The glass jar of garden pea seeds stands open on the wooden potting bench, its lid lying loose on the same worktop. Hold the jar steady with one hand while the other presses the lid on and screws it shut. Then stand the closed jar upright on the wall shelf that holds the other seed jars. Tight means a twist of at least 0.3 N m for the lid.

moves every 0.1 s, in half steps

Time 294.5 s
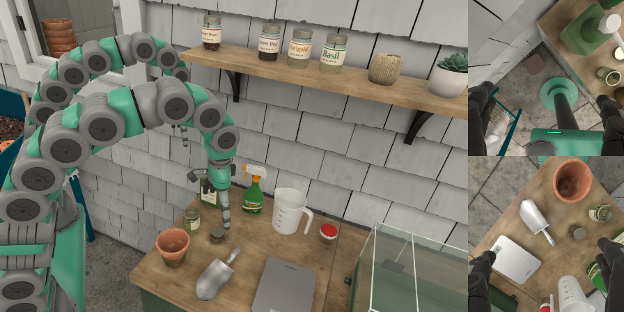C534 R495649401500600500462500593126t500425646i512574647m488574647e437573378 L454650500500600500538500407126t500575645i512426647m488426647e397573476

Lt500499500i500501500m500501500
R500504503t500506500i500494500m500494500 L501502496502504497500t500494500i500506500m500506500
R501510508500498500500t500512500i500489500m500489500 L499506489503510492500t500488500i500512500m500512500
R502516517500496500500t500511500i500489500m500489500 L497512480504516485500t500488500i500512500m500512500
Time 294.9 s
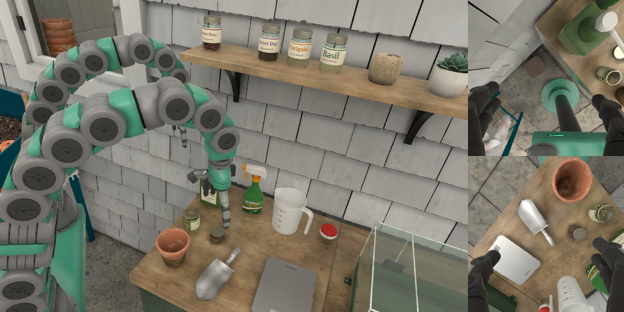C534 R495650402500600500462500592120t500431646i512568647m488568647e437574379 L454650499502600501535500406120t500569646i512432647m488432647e395573474

R502524524500494500500t500510499i500490499m500490499 L496518472506522479500t500490500i500511500m500511500
R501532531500494500500t500507500i500489500m500489500 L497524468505528476500t500493500i500510500m500510500
R504540538500492500500t500506500i500489500m500489500 L498522466505530474500t500495500i500504500m500504500
R504544541500490500500t500505500i500489500m500489500 L498522466503530472500t500495500i500504500m500504500
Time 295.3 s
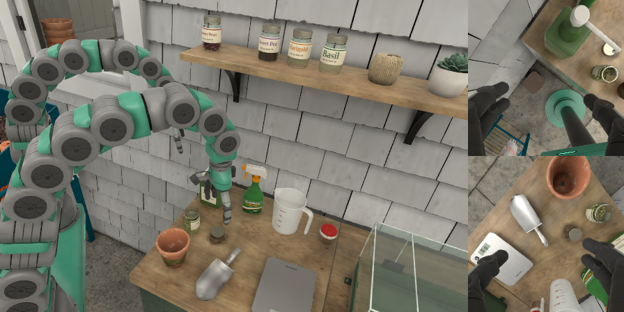C534 R496658409500600500457500590093t500442646i512553647m488553647e439576383 L454655492521598503515500401096t500557646i512445647m488445647e384572470

R503546542500490500500t500506500i500496500m500496500 L497524465503530472500t500502500i500503500m500503500
R501546541501492498500t500507500i500496500m500496500 L497524465501528473500t500490501i500513500m500513500
R503546542501492498500t500501500i500499500m500499500 L498524466501528473500t500499500i500501500m500501500
R503546542501490498500t500506501i500491500m500491500 L497524468498530473500t500493500i500504500m500504500
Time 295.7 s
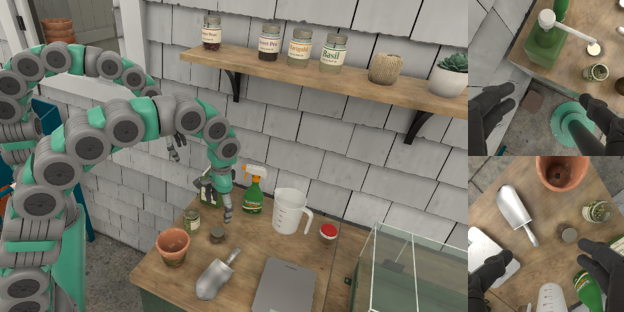C534 R496667418500600500451500587084t500448646i512548647m488548647e442581389 L455660485539592498494501400085t500553647i512451647m488451647e371573471

R503546545500490500500t500500499i500498500m500499500 L497524468495530474500t500502499i500495500m500495500
R504546544501490498500t500502500i500499500m500499500 L499526469495530474500
R504546544501490498500t500514499i500492500m500492500 L497524468495530474500
R503546542500490500500t500502500i500502500m500501500 L499522469492530474500
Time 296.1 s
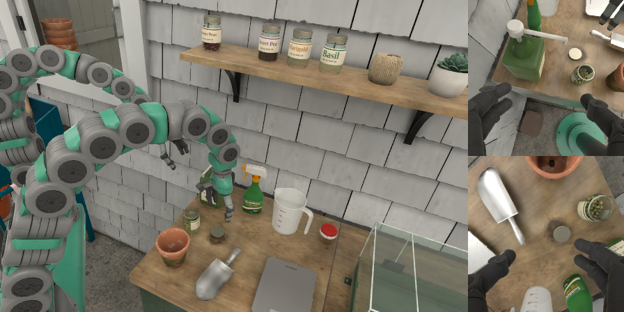C534 R497676426500600500446500584076t500452646i512544647m488545647e445586396 L455664479552584487475500403089t500554646i512448647m488448647e361579482

R503546542500490500500 L497526468489530474500
R502548540501492498500t500495500 L500526470489530474500
R502548540501492498500 L499526469488530476500
R502552534501490498500 L499526469487530477500
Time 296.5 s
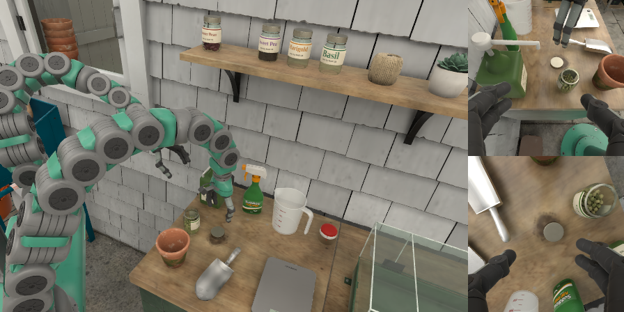C534 R497687435500600500440500580077t500452646i512547647m488546647e448592403 L455670471562571467453500412090t500554646i512447647m488447647e355592498

R500556530500490500500m500501500 L500526470485530476500
R496556525500492500500 L502528468484528478500
R497554518500492500500 L503530470483528477500e501602571
R496548509503494500500 L503534472481526478500e509606567
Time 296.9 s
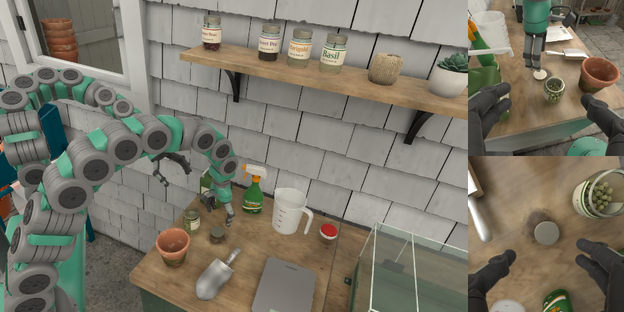C534 R497698440500600499435500576077t500452646i512547647m488547647e450598409 L455676464564555447436500423090t500554646i512447647m488447647e353611514

R495544504502494501500 L507538475480526477500e515606562
R496536499 L507544475477524477500e527598556
R497528498 L510550477474520478500e538592552
R496520495501498498500 L511554479474516478500e545592547
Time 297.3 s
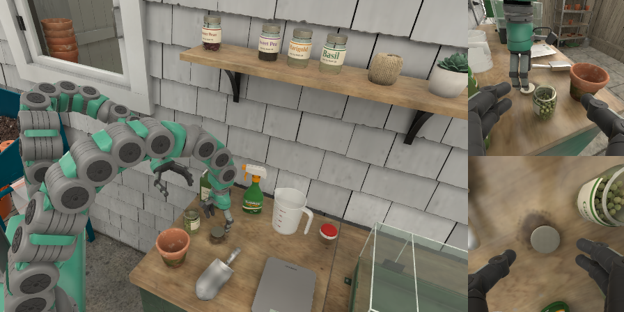C534 R496705440500600500433500575077t500452646i512547647m488547647e452601410 L457684459562534430425499434090t500554646i512447647m488447647e358632526

R496516495 L513556483474512478500e548594542
R498510496 L513556487476510479500e548592536
L514554491479506481500e547588531
L515548494482504484500e541578522
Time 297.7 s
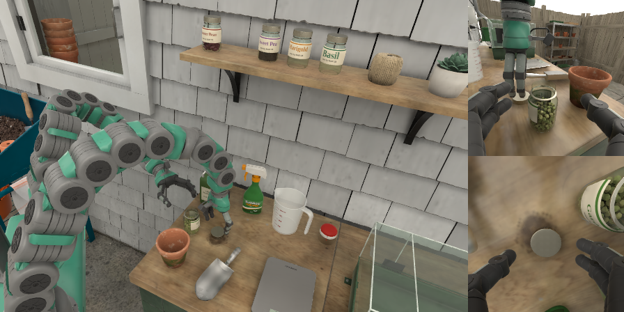C534 R496707439500600501433500574077t500452646i512547647m488547647e452602409 L460695456562512422422499438090t500554646i512447647m488447647e367652534

L511536496487502487500e532558514
L507526498492500491500e521538509
L503512500
hold
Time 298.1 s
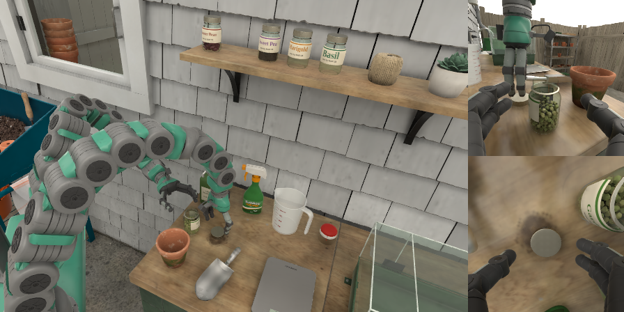C534 R496707439500600501433500574077t500452646i512547647m488547647e452602409 L461699456562504421421500438090t500554646i512447647m488447647e372662536

hold
R500514500t500504500i500496500m500496500 L505510494t500493500i500503500m500503500e514502498
R500528500t500505500 L512520484t500492500i500504500m500504500e529506495
R500542500i500495500m500496500 L521532473t500494500e546514490
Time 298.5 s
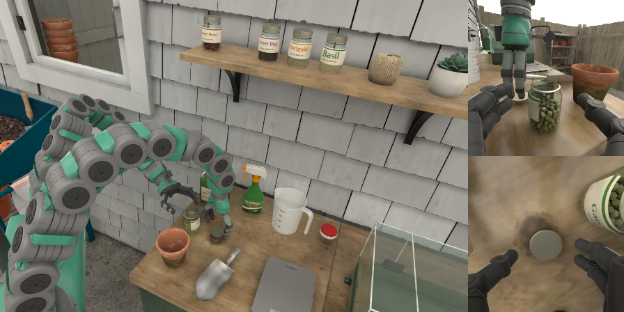C534 R496711439500600501433500574071t500456646i512544647m488544647e453603410 L463702454562504421421500438081t500548646i512450647m488450647e375662536

R500544500t500504500i500495500m500495500 L527536465t500498500i500504500m500504500e555520487
R502538501t500504500i500495500m500495500 L528534466i500504500m500504500e555518484
R502526501t500504500i500495500m500495500 L524530468i500504500m500504500e548514484
R502514501t500505500i500495500m500495500 L518522476t500498500i500504500m500504500e535510487
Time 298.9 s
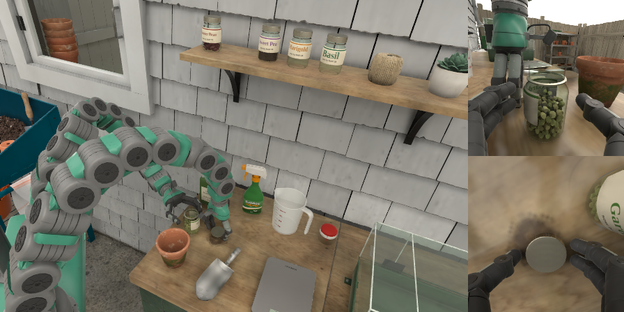C534 R496718439500600500433500574062t500460646i512538647m488539647e455608412 L468709447562504421421500438076t500548646i512454647m488454647e386665533

Rt500505500i500495500m500495500 L513514483i500504500m500504500e526506489
Rt500505500i500495500m500495500 Lt500497500i500504500m500504500
Rt500505500i500495500m500495500 L501502496t500497500i500505500m500505500
Rt500505500i500495500m500495500 Lt500497500i500505500m500505500
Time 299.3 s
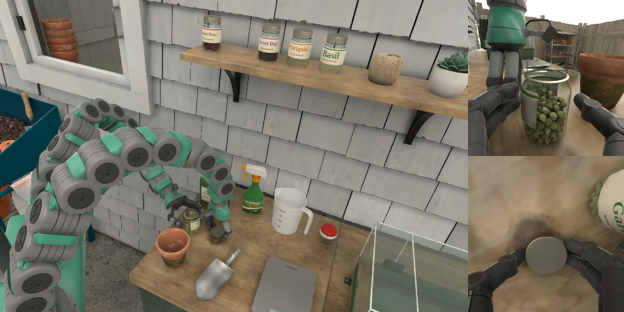C534 R496718439500600501433500574050t500466646i512533647m488533647e455608412 L469710445562504421421501438069t500544646i512459647m488459647e389666532

Rt500505500i500495500m500494500 L500500500t500496500i500505500m500505500
Rt500501500i500494500m500494500 Lt500496500i500505500m500505500
R500496500t500506499i500495499m500496499 Lt500495500i500505500m500505500
R498480499500498500500t500519494i500487496m500487496 Lt500495500i500505500m500505500
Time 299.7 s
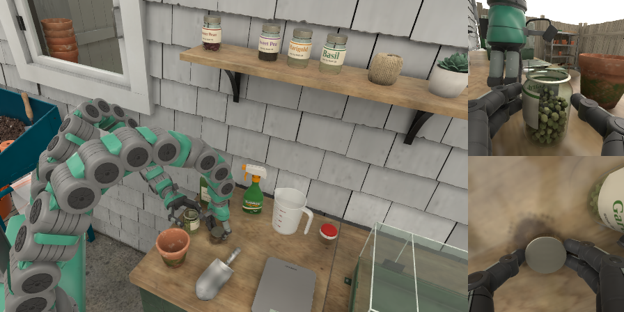C534 R496717439500600501433500574046t500467646i512530647m488530647e455608412 L469710445562504421421500438059t500540646i512464647m488464647e389666532

R496458499500494500500t500532488i500479493m500479493 Lt500495500i500505500m500505500
R493426500500492500500t500534486i500476492m500476492 Lt500494499i500505499m500505499
R490404500500488500500i500475492m500475492 Lt500481496i500514497m500514497
R476392499499484502500i500474492 Lt500469491i500523494m500523494
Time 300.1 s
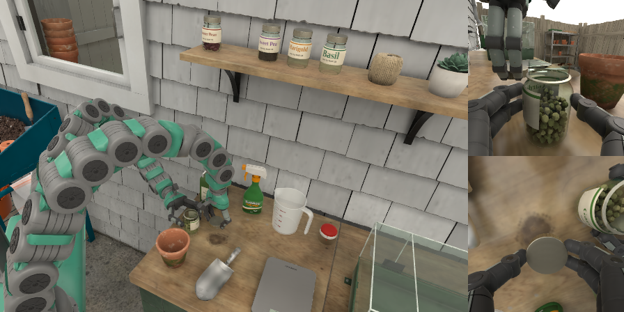C534 R494701439501600501428500569043t500470645i512530646m488530646e450600408 L469710445562505421421500438055t500538645i512466647m488466647e389666532

R460398500499480502500t500532488 L500498497t500466489i500525493m500525493
R433426499499472502500 L500492487t500465489i500526493m500526493e506492495
R413454502500466500500 L500486477t500466489i500527493m500527493e513488490
R409480501499466502500 L498496476e514496491
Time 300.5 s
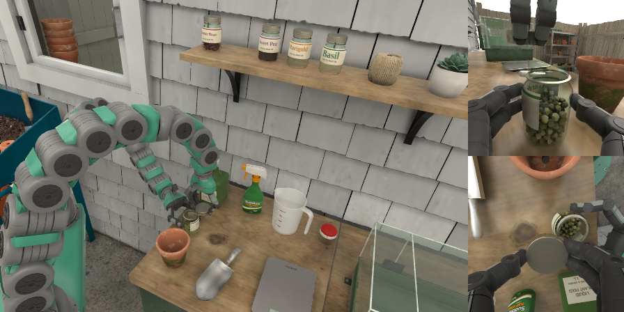C534 R480688439501600501415500553043t500470645i512530646m488530646e437589404 L469708442562505421421500438054t500537645i512466646m488466646e390665531

R423500502499472502500 L499508482e513508493
R449514501499482502500 L499510489e508510496
R473522499499492502500 Le504504498
R490516500
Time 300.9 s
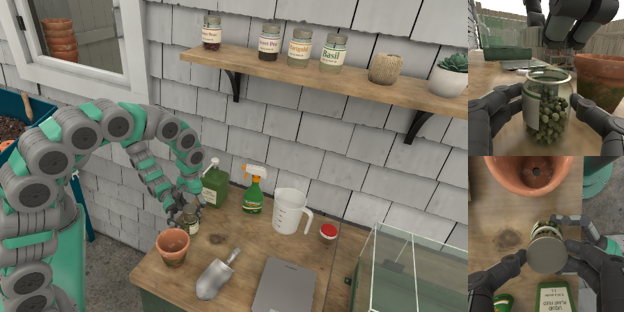C534 R470690439501600500410500543043t500470645i512530646m488530646e429587404 L469710440562504421421500438054t500537645i512466646m488466646e392666530

hold
hold
hold
R503508502488498506500
R504516505477498513500
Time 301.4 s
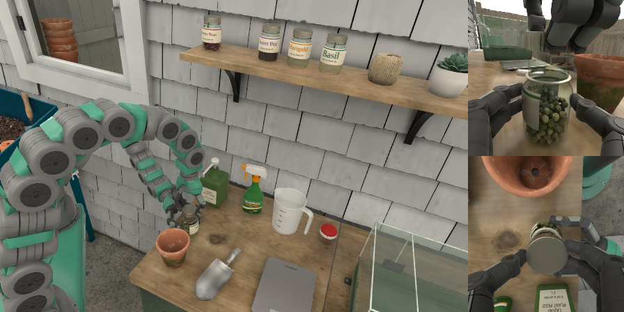C534 R470691439499600497410500543043t500470645i512530646m488530646e430588405 L469710440562505421421500438054t500537645i512466646m488466646e392666530

R505518506480492510500
R502514501490484507500
R498508499499474504500
R496504495502466504500
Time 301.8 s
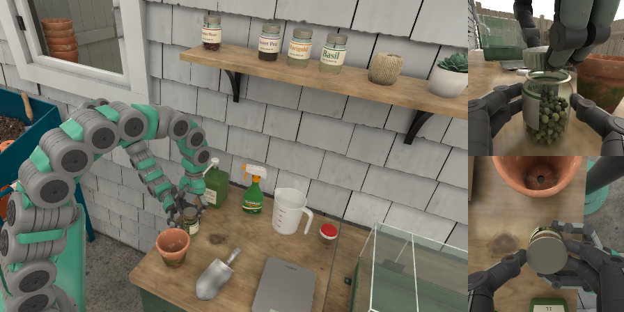C534 R471694439494599488406498533043t500470645i512530646m488530646e435592412 L469710440562505421421500438054t500537645i512466646m488466646e392666530

R498502493511466499500e489490479
R498504493516468495500e485486461
R496506495518470493500e488488456
R497506500515472494500e494492462
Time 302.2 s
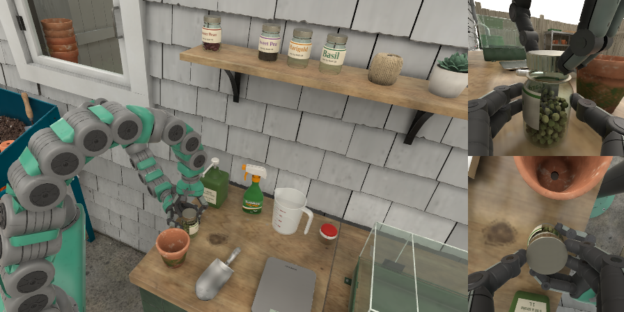C534 R470695438498600496401499510043t500470645i512530646m488530646e433590406 L469710440562505421421501438054t500537645i512466646m488466646e392666530

R502508501510484497500e499498479
R500512503504494498500e502504494
Re502504501
R500506500500500500500
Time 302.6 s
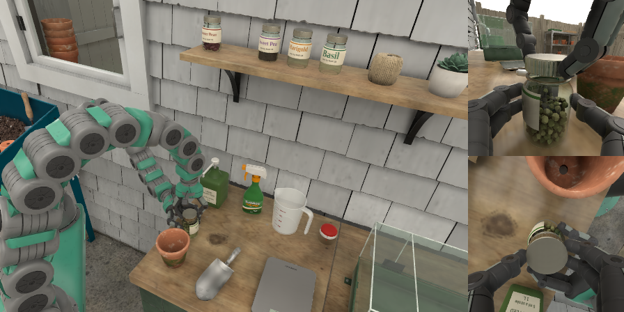C534 R470696439500600500400500502043t500470645i512530646m488529646e433590403 L469710440562505421421500438054t500537645i512466646m488466646e392666530

hold
hold
R498506499498546499500
R498506499498592499500
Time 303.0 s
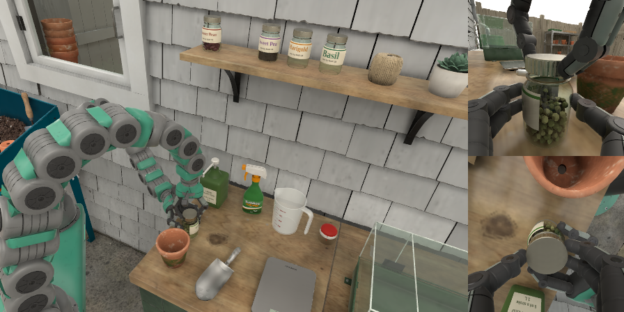C534 R470696439500600500401500512043t500470645i512530646m488529646e433590403 L469710440562505421421500438054t500537645i512466646m488466646e392666530

R498508499500616500500
R498508499500620500500
R498508499500620500500e469512534
R498508499498620499500e468514536
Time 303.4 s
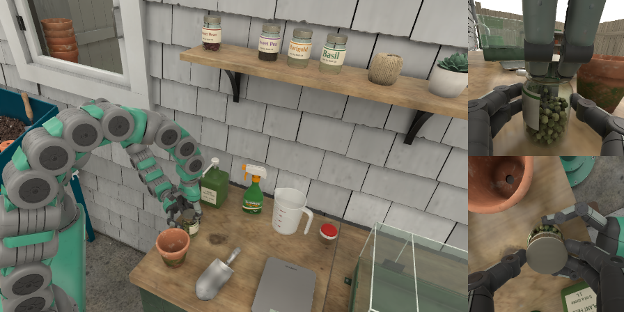C534 R470696439500600501433500574043t500470645i512530646m488529646e427591409 L469710440562505421421500438054t500537645i512466646m488466646e392666530

R498508499498620499500e473516532
R497508500500620500500e477518527
R499508502500620500500
R499506502499620502500
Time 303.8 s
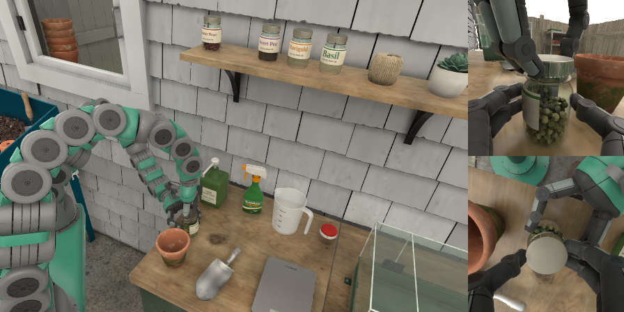C534 R470696439501600500520499598043t500469645i512530646m488529646e422593414 L469710440562505421421500438054t500537645i512466646m488466646e392666530

R497506500499620502500
R497506500500618500500
R499506502500618500500
R499506502499620502500
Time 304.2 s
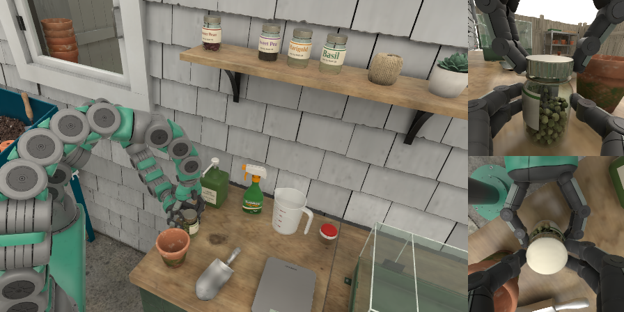C534 R470696439501600500586499552043t500470645i512530646m488529646e418597418 L469710440562505421421500438054t500537645i512466646m488466646e392666530

R499506502499620502500
R499506502499620502500
R500506503500620500500e488526516
R500504503500618500500e489526514
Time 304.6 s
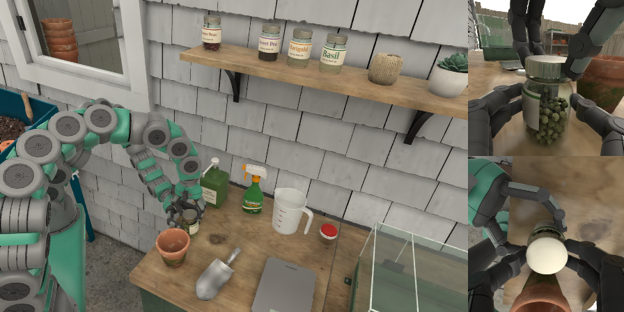C534 R470697439501600500596499471043t500470645i512530646m488529646e415601421 L469710440562505421421500438054t500537645i512466646m488466646e392666530

R502504501502618501500e493524512
R499504502502620501500
R500504500500620503500
R500504500499618502500
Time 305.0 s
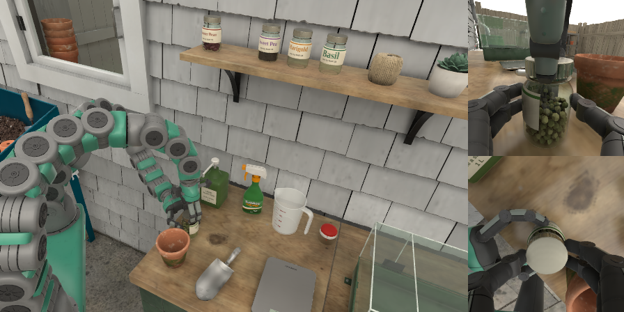C534 R470697439500600500543500410043t500470645i512530646m488529646e413605422 L469710440562505421421500438054t500537645i512466646m488466646e392666530

R502504501500610500500e504502501
R500504503500594500500
R499504502502558501500
R500504500500526500500
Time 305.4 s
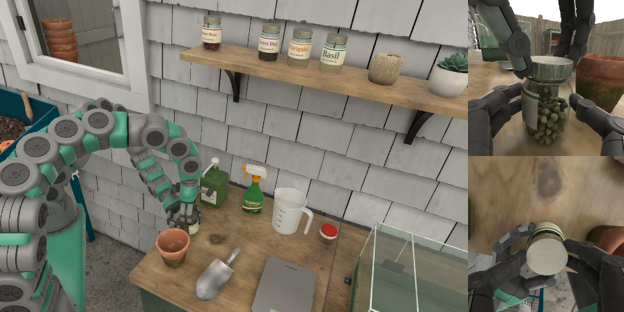C534 R470697439500600500484500401043t500470645i512529646m488530646e413605423 L469710440561504421421501439054t500537645i512465647m488465647e393665530

L502500501499496502500
hold
Rt500524492i500482495m500480495
Rt500509498i500494499m500493499
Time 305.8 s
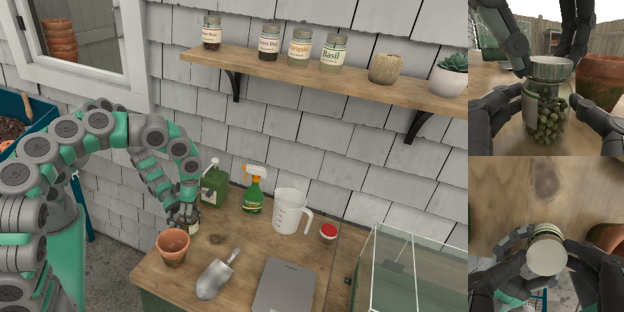C534 R470697439500600499482499402043t500470645i512528646m488530646e413606423 L469710440561504421420500439054t500537645i512465647m488465647e393665530

Rt500499500i500501500m500501500
Rt500499500i500501500m500501500
Rt500499500i500502500m500502500
Rt500499500i500502500m500502500
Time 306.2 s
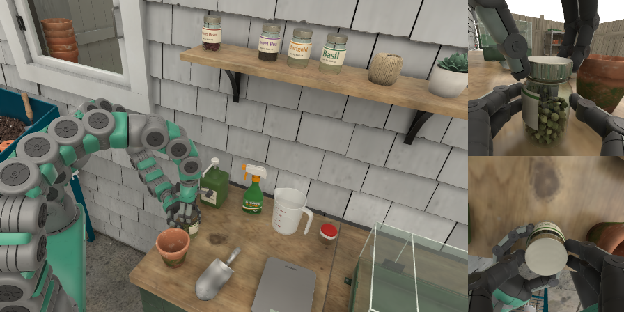C534 R470697439500600500481500402048t500467645i512531646m488532646e413606423 L469710440562505421421500438054t500537645i512465647m488465647e392666530

Rt500495500i500506500m500505500
Rt500488500i500514500m500511500
Rt500488500i500512500
Rt500492500
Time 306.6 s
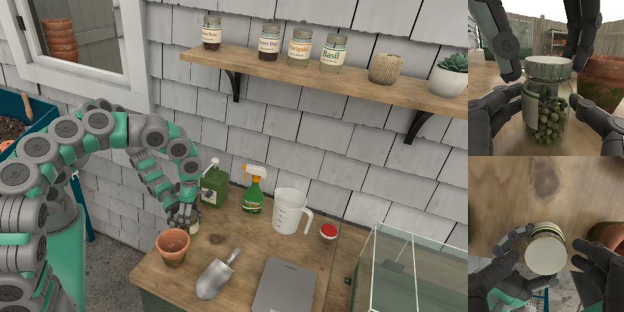C534 R470697439500600500480500402069t500456645i512542646m488542646e413606423 L469710440562505422422500438054t500536645i512465647m488465647e392666530

Rt500498500i500503500
hold
R500496500
R500482500
R501464496
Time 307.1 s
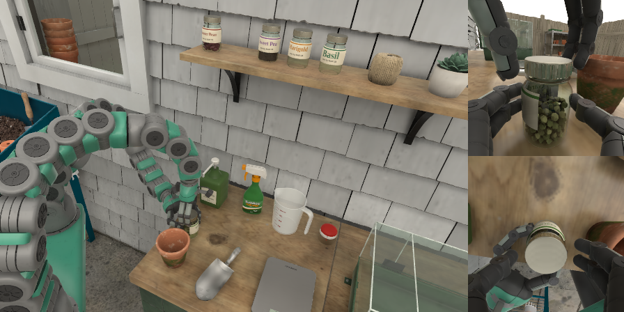C534 R470696439500600500480500402072t500455645i512544646m488543646e413605423 L469710440562505422422500438054t500536645i512465647m488465647e392666530

R504442478
R508434456
R515452428
R519476409 L500496500
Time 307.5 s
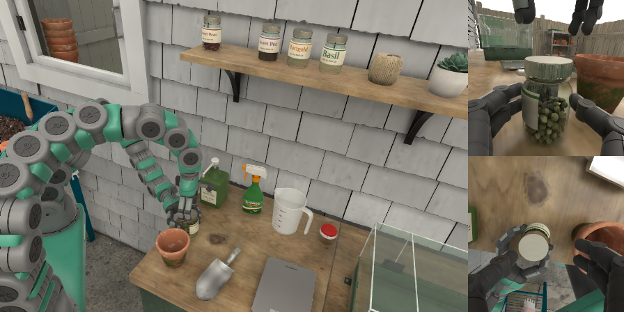C534 R472684431500600500480500402072t500455645i512544646m488543646e413598417 L469710440562504422422500438054t500536645i512465647m488465647e392666530

R521492397 L501478498e505472496
R520498395 L501452498e507444490
R521502393 L504422495e498418483
R522502396 L506398492e485404476
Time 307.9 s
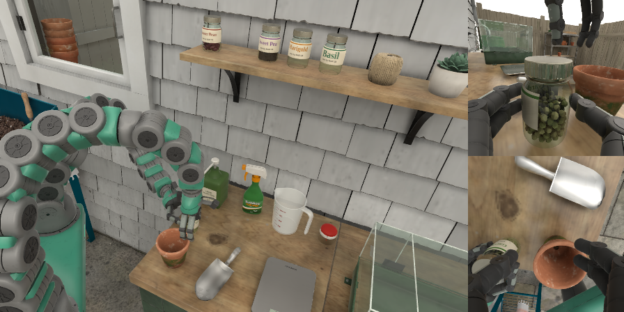C534 R476683410500600501480501402072t500455645i512544646m488543646e416594407 L470701440562505422422500438054t500536645i512465647m488465647e392656528

R522502396 L511386486e482400468
R519502399 L514384478e477412465
R517502412 L520386470498498499500e480422460
R515500428 L522386464
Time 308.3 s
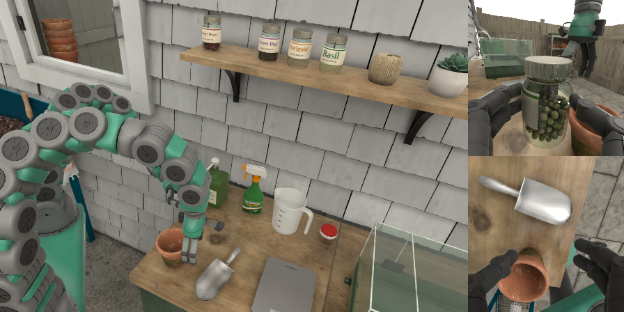C534 R480684389500600500480500402072t500455645i512544646m488543646e423591397 L473678436562505422422500438054t500536645i512465647m488465647e388636521

R510500447 L525388461
R507500465 L524390463498498499500
R503500482500500500500 L526388467498494499500
L525388474498490499500
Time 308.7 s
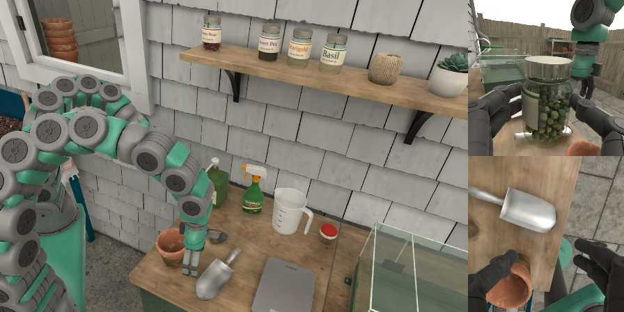C534 R482684381500600500480500402072t500455645i512544646m488543646e425589392 L478655428563505423423500437054t500536645i512465647m488465647e386619510

L523386480498486499500e472438458
L519384485498482499500e464442462
L518384493498478499500e459450468
L517384501500474497500e458462476
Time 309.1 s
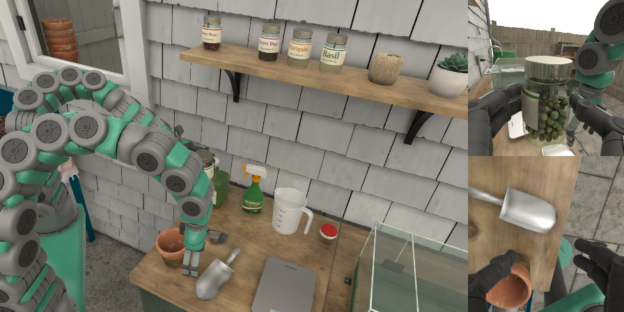C534 R482684381500600500480500402072t500455645i512544646m488543646e425589392 L482634425570505429429500430054t500536645i512465647m488465647e380606501

L517398508501474498500e467478487
L513412510500474500500e474500501
L511422511500476500500e490528513
L509422514500474500500e499532514
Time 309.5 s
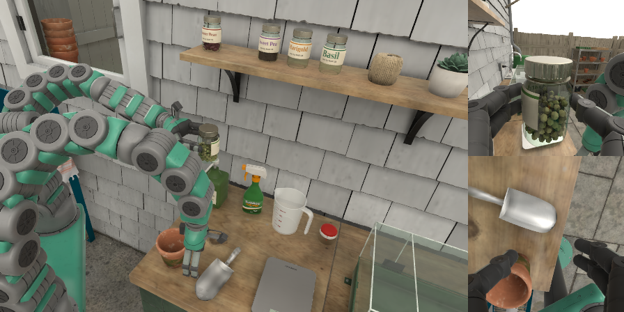C534 R482684381500600500480500402072t500455645i512544646m488543646e425589392 L485611426582504443443500418054t500536645i512465647m488465647e374602499

L511418519499470502500e503512502
L514402528498464499500e496472482
L514396531500460500500e492440464
L513388535501456498500e491426453
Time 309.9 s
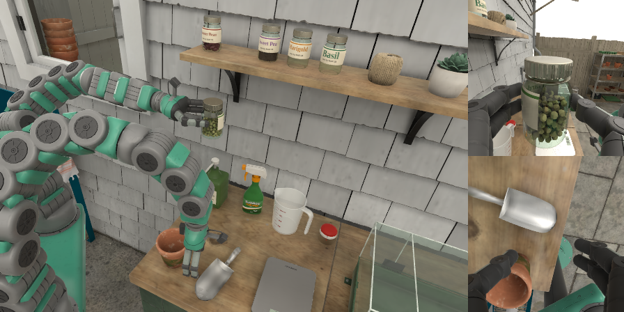C534 R482684381500600500480500402072t500455645i512544646m488543646e425589392 L487592431593505463463500407054t500536645i512465647m488465647e373596495

L512390534501456498500
L513392533501456498500
L513390533500456497500
L514394534500456497500
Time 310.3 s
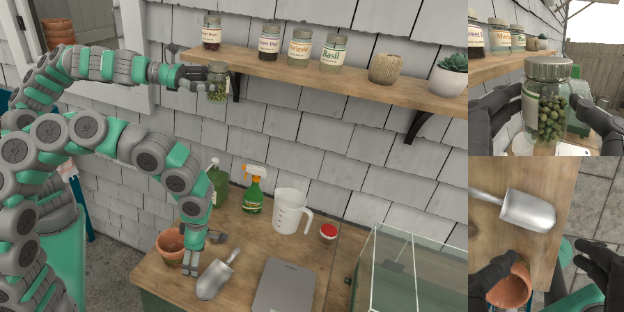C534 R482684381500600500480500402072t500455645i512544646m488543646e425589392 L490570439599505491491500400054t500536645i512465647m488465647e371580483

L515404539501456498500
L516418548501456498500
L519436557501456498500
L523456565501458498500
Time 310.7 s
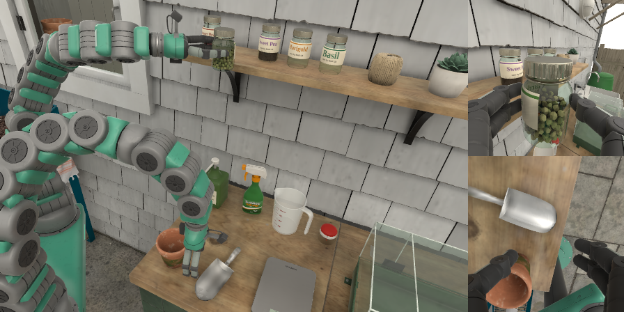C534 R482684381500600500480500402072t500455645i512544646m488543646e425589392 L492554448599505516517499401054t500536645i512465647m488465647e373569467

L522472567503464500500
L519488560503470500500
L516496545503478500500
L510500530501486498500
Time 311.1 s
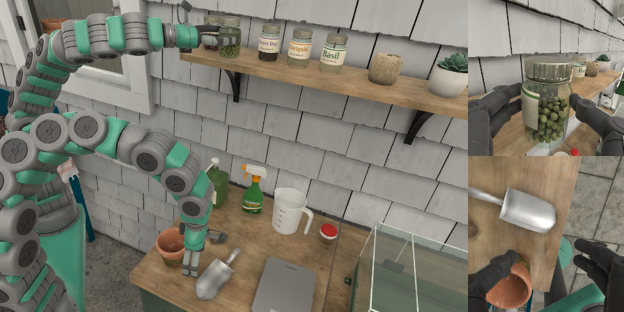C534 R482684381500600500480500402072t500455645i512544646m488543646e425589392 L496549461592505538538499408054t500536645i512465647m488465647e378568460

hold
hold
L501500498502498501500
hold
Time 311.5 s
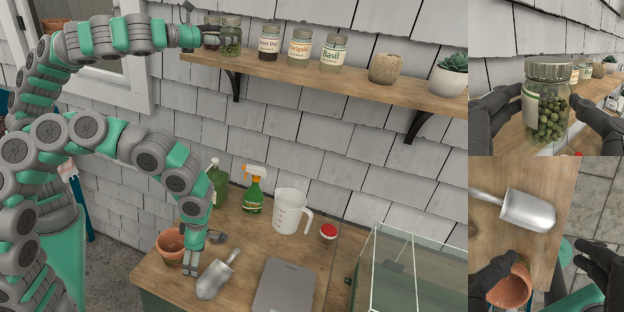C534 R482684381500600500480500402072t500455645i512544646m488543646e425589392 L496549463591504542542499409054t500536645i512465647m488465647e379568459

hold
L509506514
L520510530
L526514542
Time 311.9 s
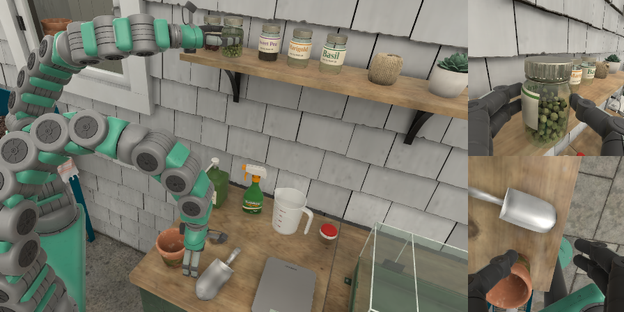C534 R482684381500600500480500402072t500455645i512544646m488543646e425589392 L498550466590504542542500409054t500536645i512465647m488465647e381568461

L526516542t500468491i500528492m500528492
L524518538
L519518527
L512518517
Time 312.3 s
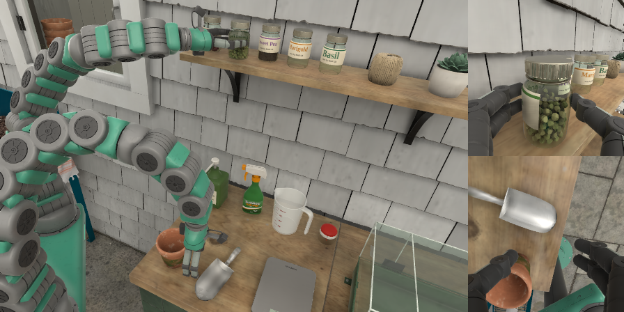C534 R482684381500600500480500402072t500455645i512544646m488543646e425589392 L503553474590504542542500409054t500537645i512466647m488466647e384571465

L506516509
L502510504
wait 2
Lt500482496i500514497m500514497
Lt500499500i500500501m500500501
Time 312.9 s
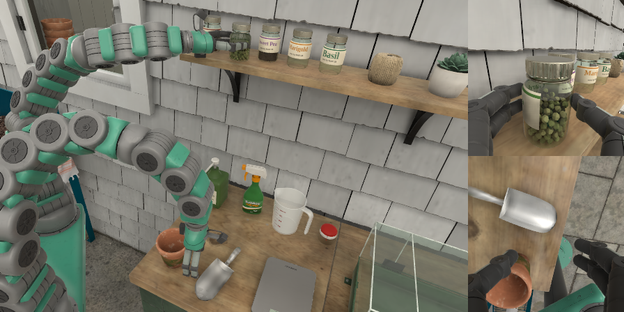C534 R482684381500600500480500402072t500455645i512544646m488543646e425589392 L504555475591504542542500409054t500538645i512466646m488466646e384572466

Lt500501500i500499500m500499500
Lt500501500i500498500m500498500
Lt500501500i500498500m500498500
L500502500t500502500i500498500m500498500
Lt500508500i500491500m500491500
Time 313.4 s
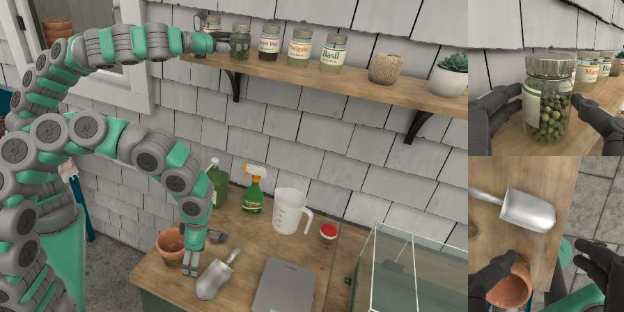C534 R482684381500600500480500402072t500455645i512544646m488543646e425589392 L504556475591504542542500409060t500540645i512464647m488464647e384572466

Lt500509500i500491500m500491500
Lt500506500
Lt500501500
hold
hold
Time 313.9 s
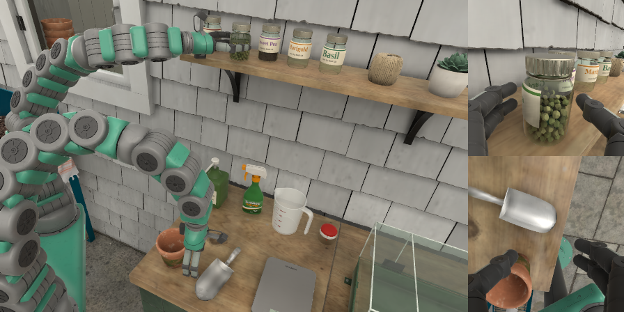C534 R482684381500600500480500402072t500455645i512544646m488543646e425589392 L504556475590504542542500409076t500548645i512455647m488455647e384572466

L492500494
L477498485
L458494466
L443488446
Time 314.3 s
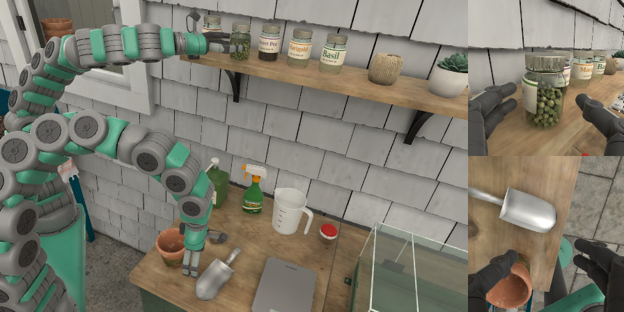C534 R482684381500600500480500402072t500455645i512544646m488543646e425589392 L498555470590504542542500409076t500547645i512455647m488455647e380571466

L439484435
L446486436
L463488444
L476492459
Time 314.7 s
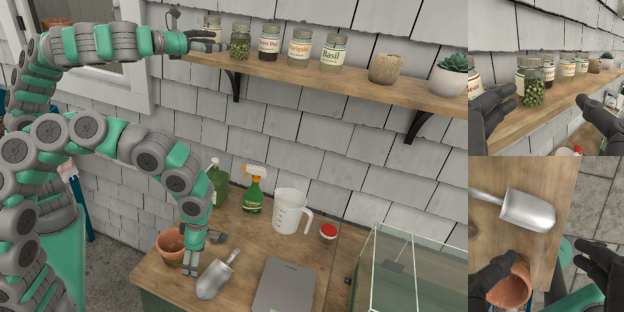C534 R482684381500600500480500402072t500455645i512544646m488543646e425589392 L489552459591504542542500409076t500547645i512455647m488455647e373567460

L487496477
L493498490
L498498496
hold
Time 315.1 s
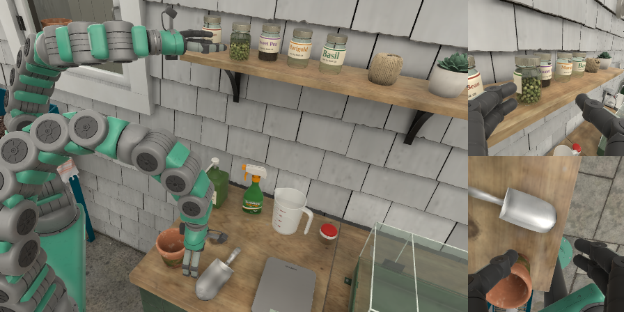C534 R482684381500600500480500402072t500455645i512544646m488543646e425589392 L487552456590504542542500409076t500547645i512455647m488455647e372567458

hold
hold
hold
hold
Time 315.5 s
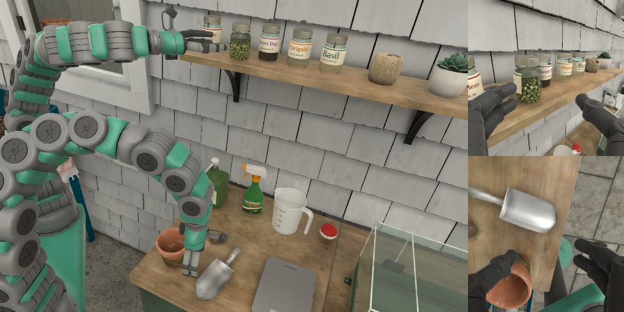C534 R482684381500600500480500402072t500455645i512544646m488543646e425589392 L487552456590504542542500409076t500547645i512455647m488455647e372567458

hold
hold
hold
hold
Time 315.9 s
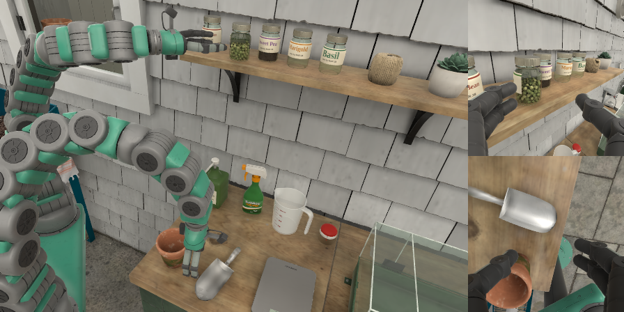C534 R482684381500600500480500402072t500455645i512544646m488543646e425589392 L487552456590504542542500409076t500547645i512455647m488455647e372567458

done
